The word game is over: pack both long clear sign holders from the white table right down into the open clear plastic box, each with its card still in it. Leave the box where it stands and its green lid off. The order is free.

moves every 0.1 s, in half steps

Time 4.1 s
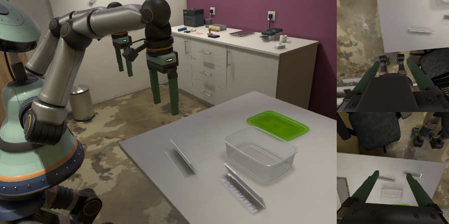C528 R491584409500600500449500586080e432538447 L450593515500600500552500415080e385546542

hold
hold
R500500497498500501500
R502502493496500501500
R501504489493498501500
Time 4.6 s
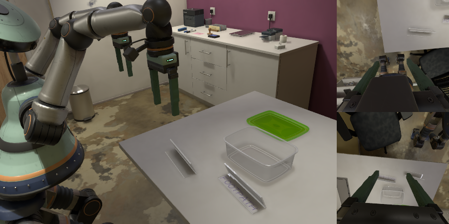C528 R491584408500600498449502586080e432539447 L450593515500600500552500415080e385546542

R502506483490498503500
R501506479486496505500
R503506475484496505500
R504504469482496506500
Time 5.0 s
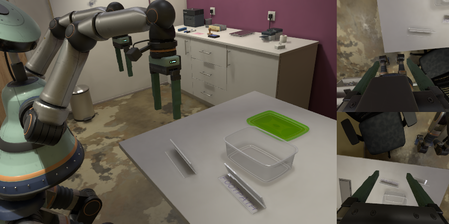C528 R492585403497599487446509584080e434540448 L450593515500600500552500415080e385546542

R505504464478494507500
R505504461475494510500
R505502458471492512500
R506500455470492513500
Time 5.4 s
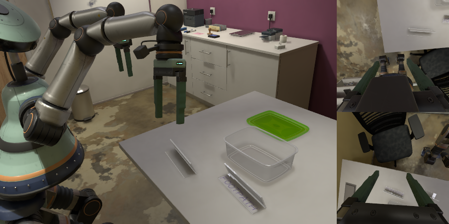C528 R493586395490594468441520578080e439544450 L450593515500600500552500415080e385546542

R506496452468490515500
R506492449465488517500
R506488449465486520500
R508488451466486524500e534540514
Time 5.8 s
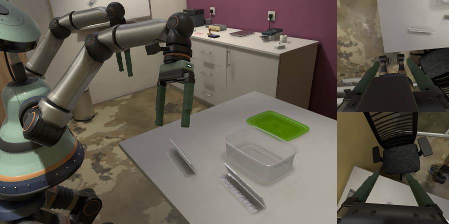C528 R494584384482582445431530566080e444550453 L450593515500600500552500415080e385546542

R506488449468484527500e537544512
R505490451472484532500e536546507
R500494454477484538500e535546503
R497498454482484542500e538550501
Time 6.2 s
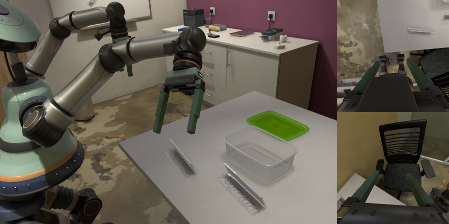C528 R495582374471563428417521551080e452559454 L450593515500600500552500415080e385546542

R494502454486484544500e539554498
R491502456490486546500e536558495
R487500457492488549500e534556489
R488496459494490551500e530556487
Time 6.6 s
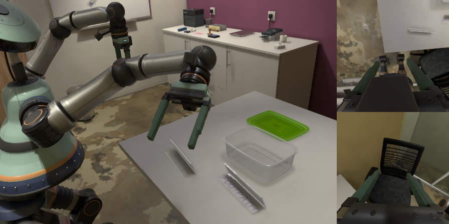C528 R493582364459545420410493542080e460571453 L450593515500600500552500415080e385546542

R489492460492490555500e532562485
R490488465493492556500e529564482
R490484467493494559500e526572482
R492478471495496562500e523572477
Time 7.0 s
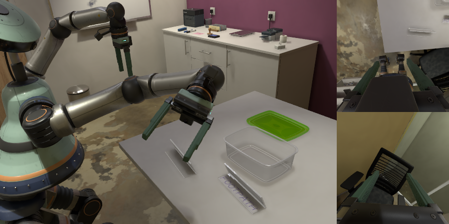C528 R491580357449521416418457539080e466585449 L450593515500600500552500415080e385546542

R494474476495500565500e517570477
R499470483494502568500e515572473
R503468488494504571500e511576471
R506466495494508571500e507580467
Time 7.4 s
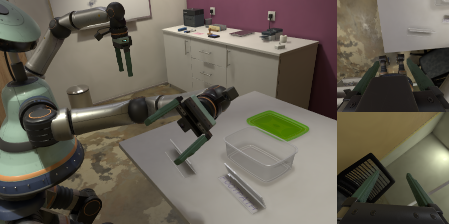C528 R491573353445490417451424543080e470601443 L450593515500600500552500415080e385546542

R512464503492514572500e502578460
R520458512489518574500e497576457
R525440526479522574500e492578451
R531406549456522567500e487574441
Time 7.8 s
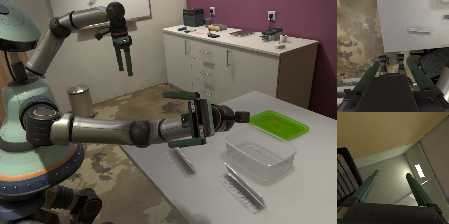C528 R496562358450450430503418557080e469618434 L450593515500600500552500415080e385546542

R539372586427514556500e483568432
R548362627412502546500e482552431
R563376672402494543500
R574420703402490546500
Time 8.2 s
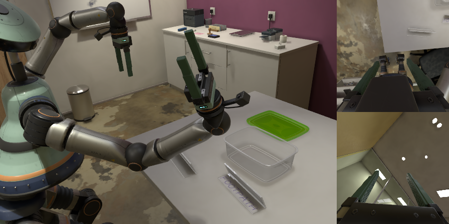C528 R508535388475405482523475594080e466629420 L450593515500600500552500415080e385546542

R588472728402490553500
R597530736406494555500
R597586736407496557500
R586636732410498557500
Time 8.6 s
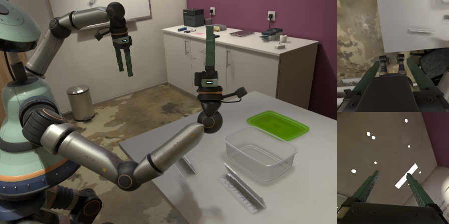C528 R528546438514413548514549586080e459635405 L450593515500600500552500415080e385546542

R560666711416496552500e473506442
R531680696423492547500e481498456
R504684674430488544500e487490464
R482690653437488539500e491486469
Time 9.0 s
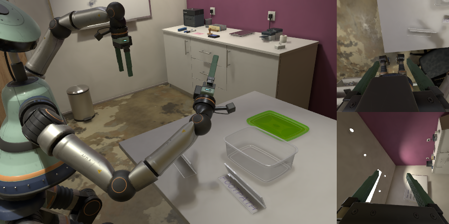C528 R533585479532459585486587547080e455636396 L450593515500600500552500415080e385546542

R465696628440492537500e494486472
R453694600446494535500e494484472
R446664570456494529500
R448596540473494521500e505458474
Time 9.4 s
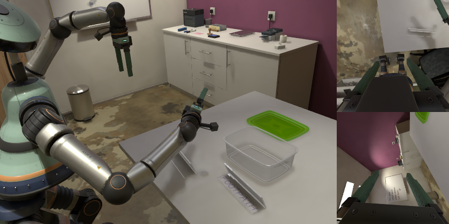C528 R523624498532499595464592513080e454633391 L450593515500600500552500415080e385546542

R469504512493494513500e511440471
R490432487509496508500e512434473
R505404474515498506500e506440475
R510396467518500504500e502442476
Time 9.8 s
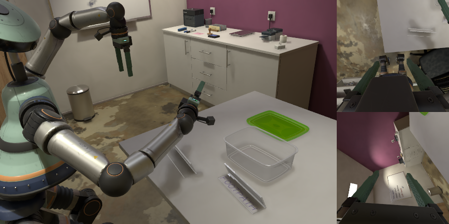C528 R521613496531496595459589517080e455620385 L450593515500600500552500415080e385546542

R512398460520502502500e497448477
R514398453521506504500e493450475
R515404448522508506500e486456473
R516404439523508507500e484458472
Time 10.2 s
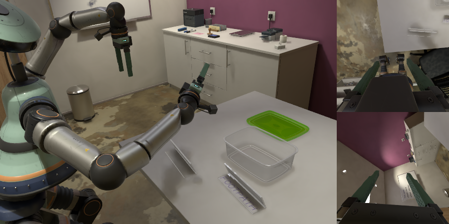C528 R524591486535483592457585532080e454609379 L450593515500600500552500415080e385546542

R517408434525510506500e481462472
R519412427526512508500e475472471
R518416422526512508500e475478471
R517422418526512508500e474480472
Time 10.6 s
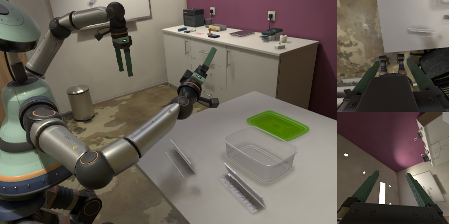C528 R528569468545466583457573553080e449603373 L450593515500600500552500415080e385546542

R519430414527514509500e469484473
R521438413529516511500e472488476
R527456421527516515500e475492481
R540484444517518522500e488496491
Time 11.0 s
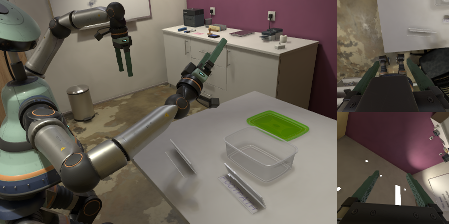C528 R533558450558457569458557571080e443600368 L450593515500600500552500415080e385546542

R559530485500518533500e508494507 Le500502500
R563576535482514539500e526496523
R555604571469508542500e540490535 Le500504500
R536618589459502539500
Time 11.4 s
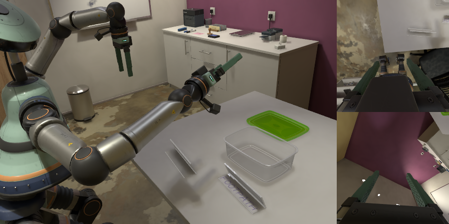C528 R545575459572485568448554566080e447599372 L450593515500600500552500415080e385546542

R515614585456496534500
R500614578455494533500
R485608572455490530500
R473602564455488527500e529480541
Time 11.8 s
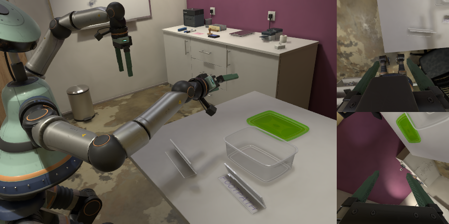C528 R545596474568520571434559547080e455597381 L450593515500600500552500415080e385546542

R463600557454484526500
R457588546454482523500
R455584533456482522500
R456576519456484519500
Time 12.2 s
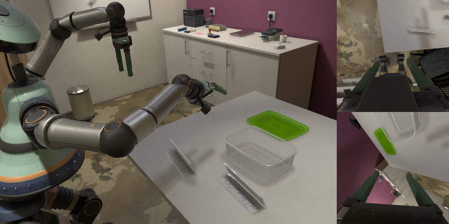C528 R535618485551558564418556514080e461593389 L450593515500600500552500415080e385547542

R464566503457484513500
R472554486459486509500
R482548474461488505500
R491544462461492502500
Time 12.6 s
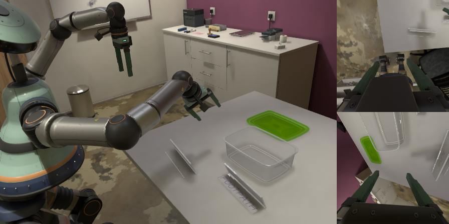C528 R529630481541577548415552489080e463592394 L450593515500600500552500415080e385547542

R500536452463494501500
R505530445464496500500e505506506
R509524443466498499500e506506508
R511522443469500499500e504506505
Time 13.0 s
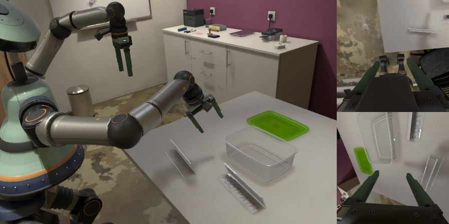C528 R530636470540587527416547474080e464592396 L450593515500600500552500415080e385546542

R513516442470500501500e501508502
R511512446474500500500e501506502
R510510447476502498500e500502500
R509506450477502500500e500504500
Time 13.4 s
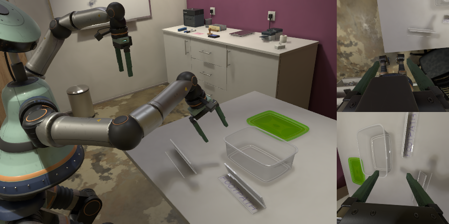C528 R532638459540591512416542467080e465593396 L450593515500600500552500415080e385546542

R507504457480502500500e501504502
R506504462483502501500e500506500
R504502469487502500500
R503502475488502501500
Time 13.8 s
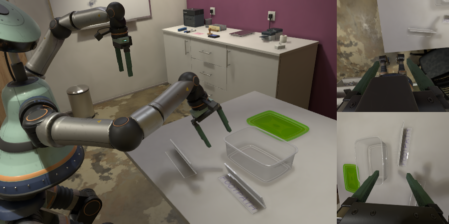C528 R534639451540592500415537463080e465594396 L450593515500600500552500415080e385546542

R501502479490502500500
R500500487494500499500
R501500492497500500500
hold
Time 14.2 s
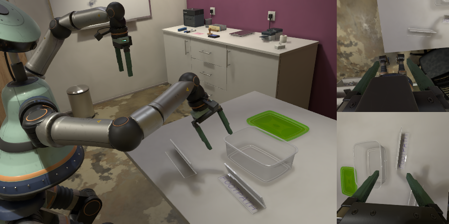C528 R534639447540592496415535462080e464594396 L450593515500600500552500415080e385546542

R500500500
hold
hold
R506520495500500500491
R511544489498502501475
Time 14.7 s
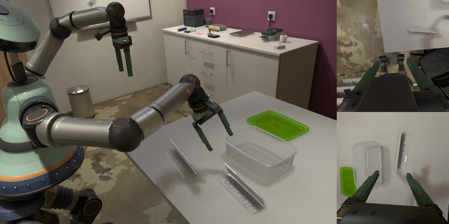C528 R534641447540592495415535462079e465594396 L450593515500600500552500415080e385546542

R516564485
R519572485500502500470
R519576482
R521572484500502500486
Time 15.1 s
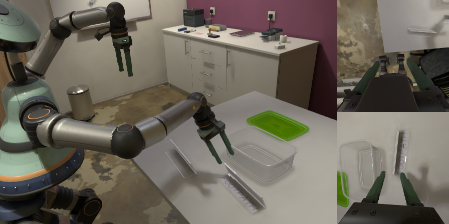C528 R539658443539592494414534463039e465600396 L450593515500600500552500415080e385546542

R521568488
R522560493
R518546494
R513534497
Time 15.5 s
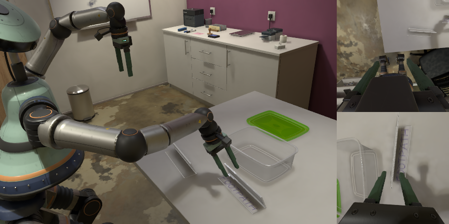C528 R543669441539592494414534463038e466604398 L450593515500600500552500415080e385546542

R507516499
R503506500
R500500500
R500500500500500500462
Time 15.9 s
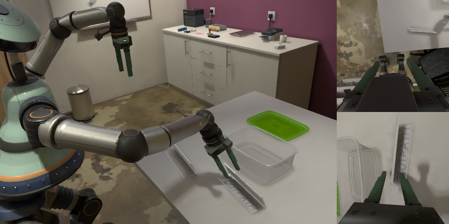C528 R544671441539592494414534463038e466605399 L450593515500600500552500415080e385546542

hold
hold
hold
hold
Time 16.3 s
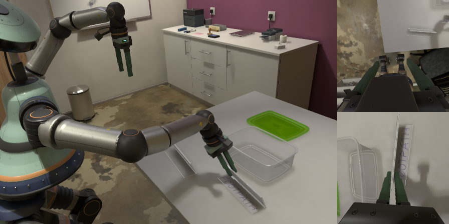C528 R544671441539592494414534463006e466605399 L450593515500600500552500415080e385546542

hold
hold
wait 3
R500476500
R501448502502500499500
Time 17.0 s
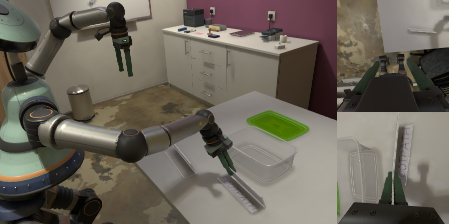C528 R544669441539592494414534463004e466605399 L450593515500600500552500415080e385546542

R504418505
R506404508500498497500
R512404519501498494500e503464510
R519418531504496492500e509470521
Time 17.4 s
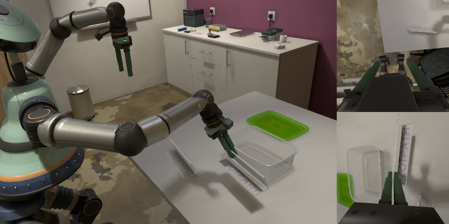C528 R545651443542591495415537463004e466599399 L450593515500600500552500415080e385546542

R533436545506496488500e510476533
R543458558506494485500
R553476575509494483500
R562490589510492480500
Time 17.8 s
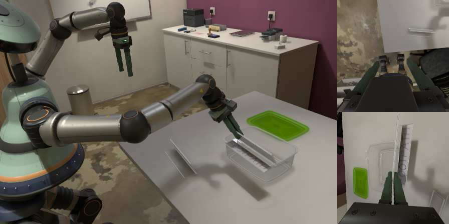C528 R554640456550586502421547462004e469595409 L450593515500600500552500415080e385547542

R564502592510492480500
R563506591510492480500
R554506579510494480500
R542504561508494484500
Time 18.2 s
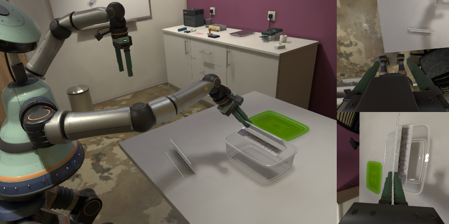C528 R567641474561578511430560461004e472598427 L450593515500600500552500415080e385547542

R529502541506496488500
R517502525
R509502511
hold
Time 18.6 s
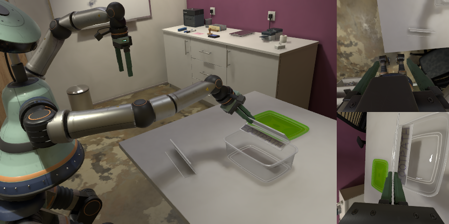C528 R571641481565575514434565462004e471600435 L450593515500600500552500415080e385547542

hold
hold
R502520499502498499500
R500542497503498498500
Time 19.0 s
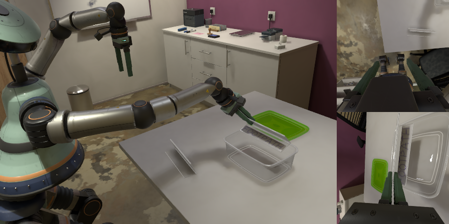C528 R571644481565574515435565462004e471601434 L450593515500600500552500415080e385547542

R500562497
R499570498502500499500
R498572501502500499500e498526501
R500566500
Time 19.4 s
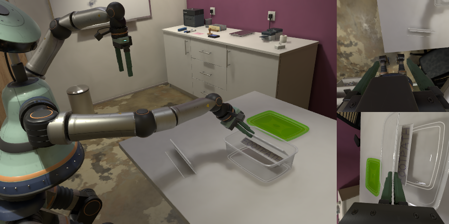C528 R571657480566573516435566462004e471607433 L450593515500600500552500415080e385547542

R500556500
R500542500
R500530500
R500520500
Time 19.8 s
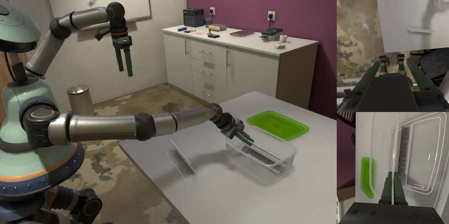C528 R571667480567573516436567462004e470612435 L450593515500600500552500415080e385546542

hold
R499508498501500502522
hold
hold
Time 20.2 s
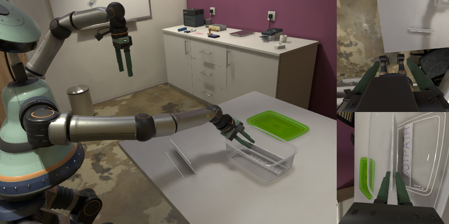C528 R571668480566573516435566462020e470612436 L450593515500600500552500415080e385546542

hold
hold
hold
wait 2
R490476497
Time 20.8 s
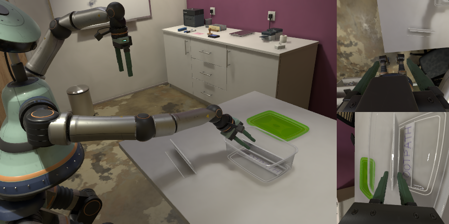C528 R571668480566573516435566462026e470612436 L450593515500600500552500415080e385546542

R478452494
R463440491
R447440493498502504503
R426456496496504508500
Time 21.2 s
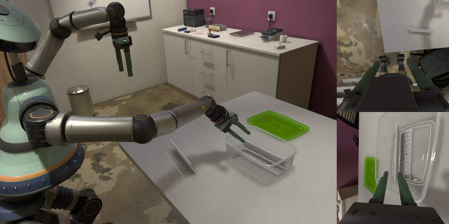C528 R563657479566574515435566463029e471606422 L450593515500600500552500415080e385546542

R407472501497504512500
R396488503495504516500
R388494503493504518505e493480462
R385498506493506518500e496482472
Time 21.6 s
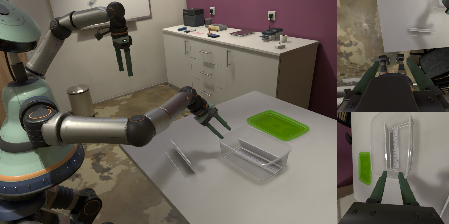C528 R542653480559580511428558463034e470601412 L450593515500600500552500415080e385546542

R387498504495506516500e494484479
R387498504495506516500
R386500503493506518504
R390502505493504518500
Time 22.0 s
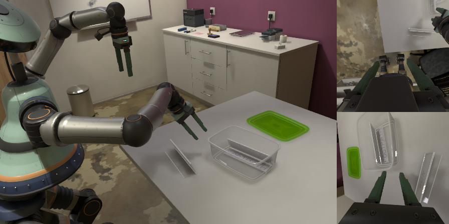C528 R521652480551586506421550464038e469599408 L450593515500600500552500415080e385546542

R388506506495504516500
R395510505497504515500
R401514503497504515500
R431512503496504511500
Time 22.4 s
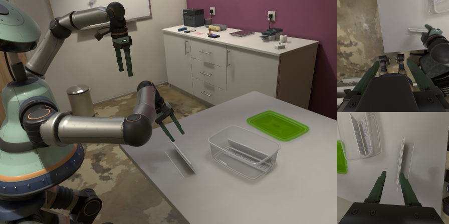C528 R495654481541591502415539465038e469599409 L450593515500600500552500415080e385546542

R464508503
R484504502
hold
hold
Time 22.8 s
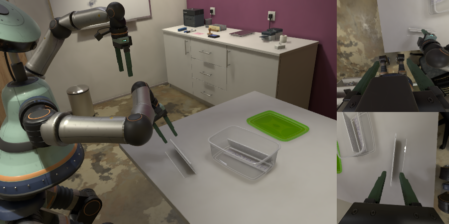C528 R490654482539592501413537466038e470600410 L450593515500600500552500415080e385546542

hold
R514526495500500503500
R525554490499500506500e498514491
R533568490
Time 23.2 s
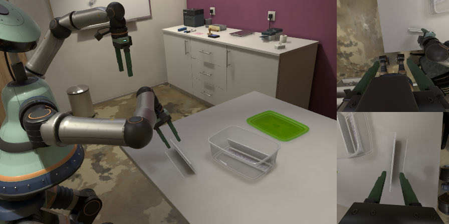C528 R494662480536593500412534466038e470601409 L450593515500600500552500415080e385546542

R531566494500500503500
R522556496
R514540499
R508520501
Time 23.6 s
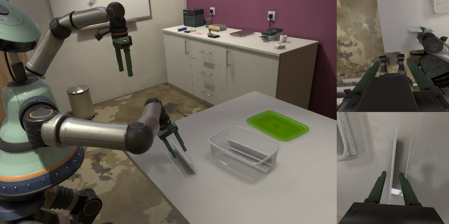C528 R498673480535594500412533466038e469606409 L450593515500600500552500415080e385546542

R503506500
hold
R500500500500500500462
R500500500
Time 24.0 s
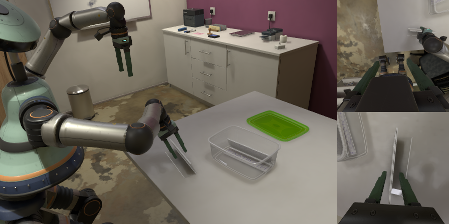C528 R499673480536593500412533466032e469606409 L450593515500600500552500415080e385546542

hold
hold
hold
hold
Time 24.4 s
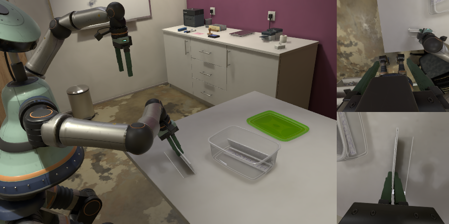C528 R498673480536593500412533465004e469606410 L450593515500600500552500415080e385546542

hold
hold
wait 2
R506480498
R516456495
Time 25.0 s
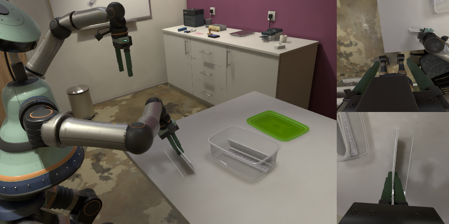C528 R499672479535593500412533465004e469606409 L450593515500600500552500415080e385546542

R535436493500496500500
R550426489500494500500
R562424485500492500500
R571424483499490498500
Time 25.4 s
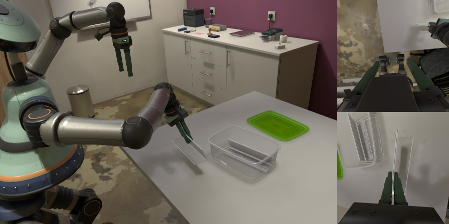C528 R511655477535594502414533461004e469600407 L450593515500600500552500415080e385546542

R578438483499488498500
R583454483502488499500e502478509
R589470481502488499500
R594482480500486497500
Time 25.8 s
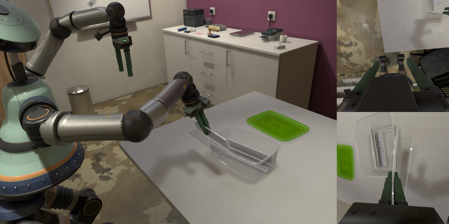C528 R529646472535594505418533454004e469596409 L450593515500600500552500415080e385546542

R595496479499484498500
R595506479499484498500
R581508483502488499500
R566508487502490499500
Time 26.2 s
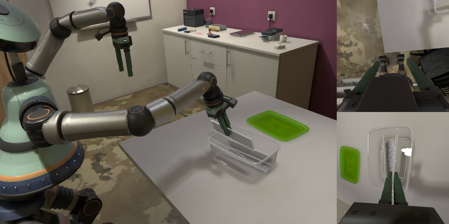C528 R548646468534594509423533446004e471597418 L450593515500600500552500415080e385546542

R544506491500492497500
R525504496
R512502499499498498500
R504500499
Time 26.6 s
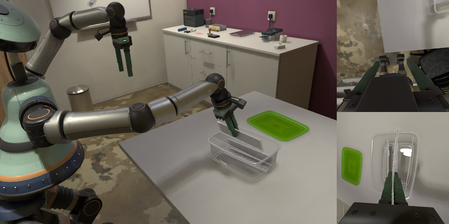C528 R553647467535593510425534443004e471597423 L450593515500600500552500415080e385546542

hold
hold
R501518504
R502538506
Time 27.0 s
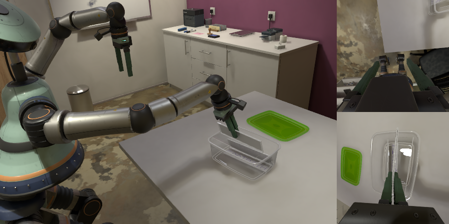C528 R553649468535593510425534443004e471598424 L450593515500600500552500415080e385546542

R502556506499500498500
R502564503
R501566502
R501560502
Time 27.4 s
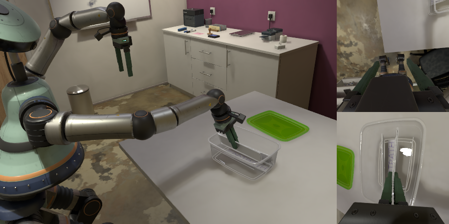C528 R553663468535593509425534443004e471604425 L450593515500600500552500415080e385546542

R500548500
R500536500
R500526500500498500500
R498518501e501500502
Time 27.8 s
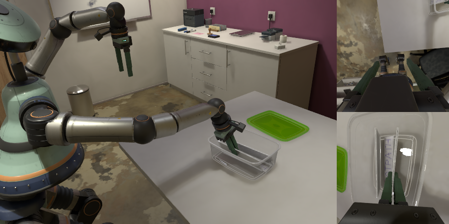C528 R553671468535593510426534442004e471608425 L450593515500600500552500415080e385546542

R500510500
R500502500500500500522
hold
hold
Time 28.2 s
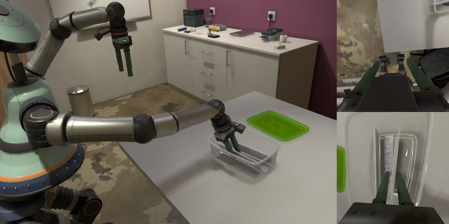C528 R553671468535593510426534442019e471608426 L450593515500600500552500415080e385547542

hold
hold
hold
R492474493
R485448487
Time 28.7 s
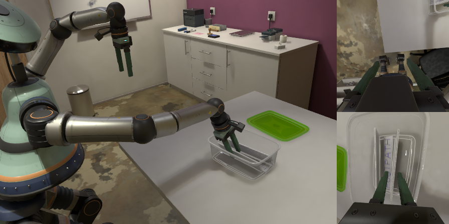C528 R552668467535593510426534442026e471607424 L450593515500600500552500415080e385547542

R482422484
R479410483500500500503
R477412490497496500500
R473430498492490499509
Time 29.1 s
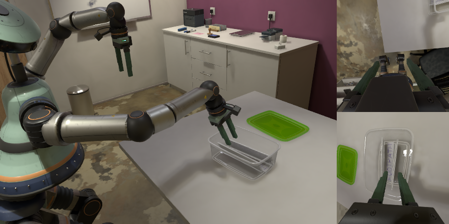C528 R547650465536593509427534440033e471600415 L450593515500600500552500415080e385547542

R468454507488480497500
R461478515483474498510
R458494520480470498500
R457500523479468496510
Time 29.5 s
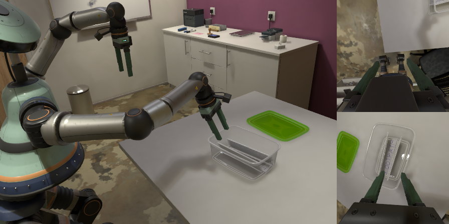C528 R539645469537593504442527423052e470597413 L450593515500600500552500415080e385547542

R456502524479466496500e499488498
R456502524480468498510
R456502524480468498500
R457502523479468496510
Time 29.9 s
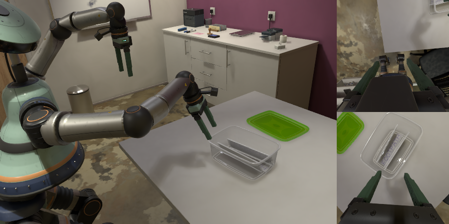C528 R531646473539592500460517410066e470595412 L450593515500600500552500415080e385547542

R457504523479466496500
R462508522480470498505
R474522518485476497500
R488538514489482499500
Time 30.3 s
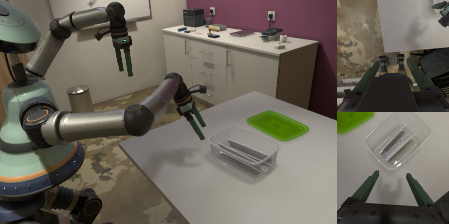C528 R522649478542590496483503401080e470594414 L450593515500600500552500415080e385547542

R505560506493488501500
R518576501497494500500
R527578499
R532570498
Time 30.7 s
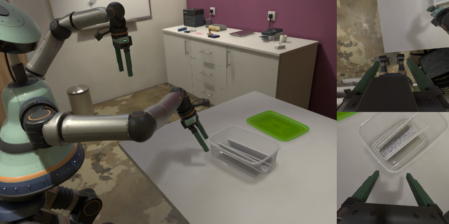C528 R526663478542590495488500401080e471601417 L450593515500600500552500415080e385547542

R535546496e502514516
R536522495
R539508498500504500500
R539504498501506502500
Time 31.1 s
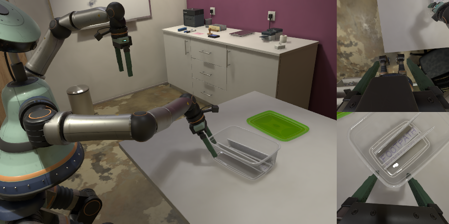C528 R535669478542591494486500401080e471603421 L450593515500600500552500415080e385546542

R540500497500508500500
R542498495500510500500
R543498500502510499500
R543500500502510499500
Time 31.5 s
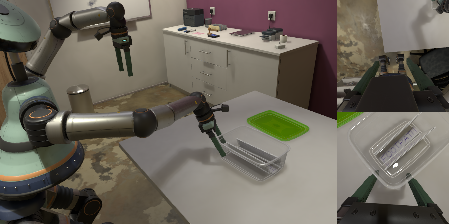C528 R544669477541591492479501402080e471604428 L450593515500600500552500415080e385546542

R537500499499508498500
R527500499499506498500
R514500499500504500500
hold
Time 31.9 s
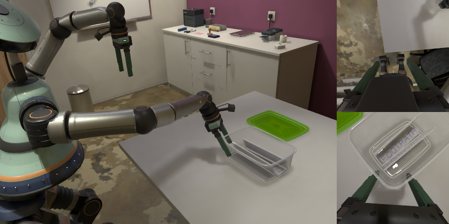C528 R548669477541591490475501403080e471606435 L450593515500600500552500415080e385546542

R502500499
hold
R497500500
R482496503
R466488506
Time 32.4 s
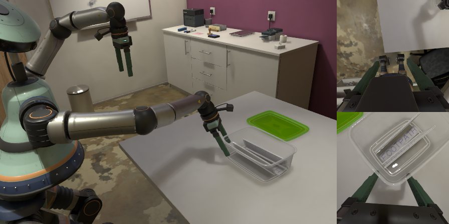C528 R546668477541591490475501403080e471605434 L450593515500600500552500415080e385546542

R457468503
R453446498
R457426493
R462414487500500500500e497456457
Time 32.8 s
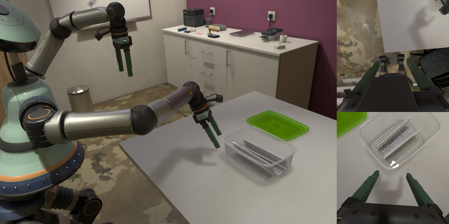C528 R537656476542590490475501403080e472600424 L450593515500600500552500415080e385546542

R465414484e496454465
R469424486
R478448492
R489472496
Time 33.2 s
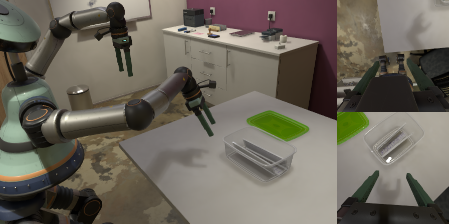C528 R531642474542590490475501403080e471592418 L450593515500600500552500415080e385546542

R496490498
hold
hold
hold
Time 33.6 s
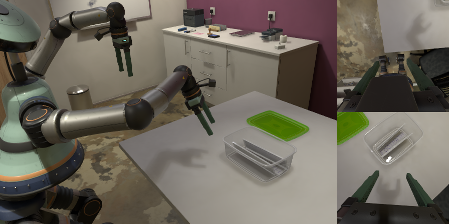C528 R531641474541591490475501403080e470592418 L450593515500600500552500415080e385546542

hold
hold
hold
hold
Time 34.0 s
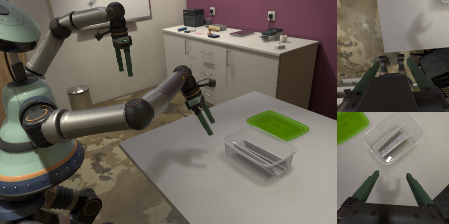C528 R531641474541591490475501403080e470592418 L450593515500600500552500415080e385546542

done
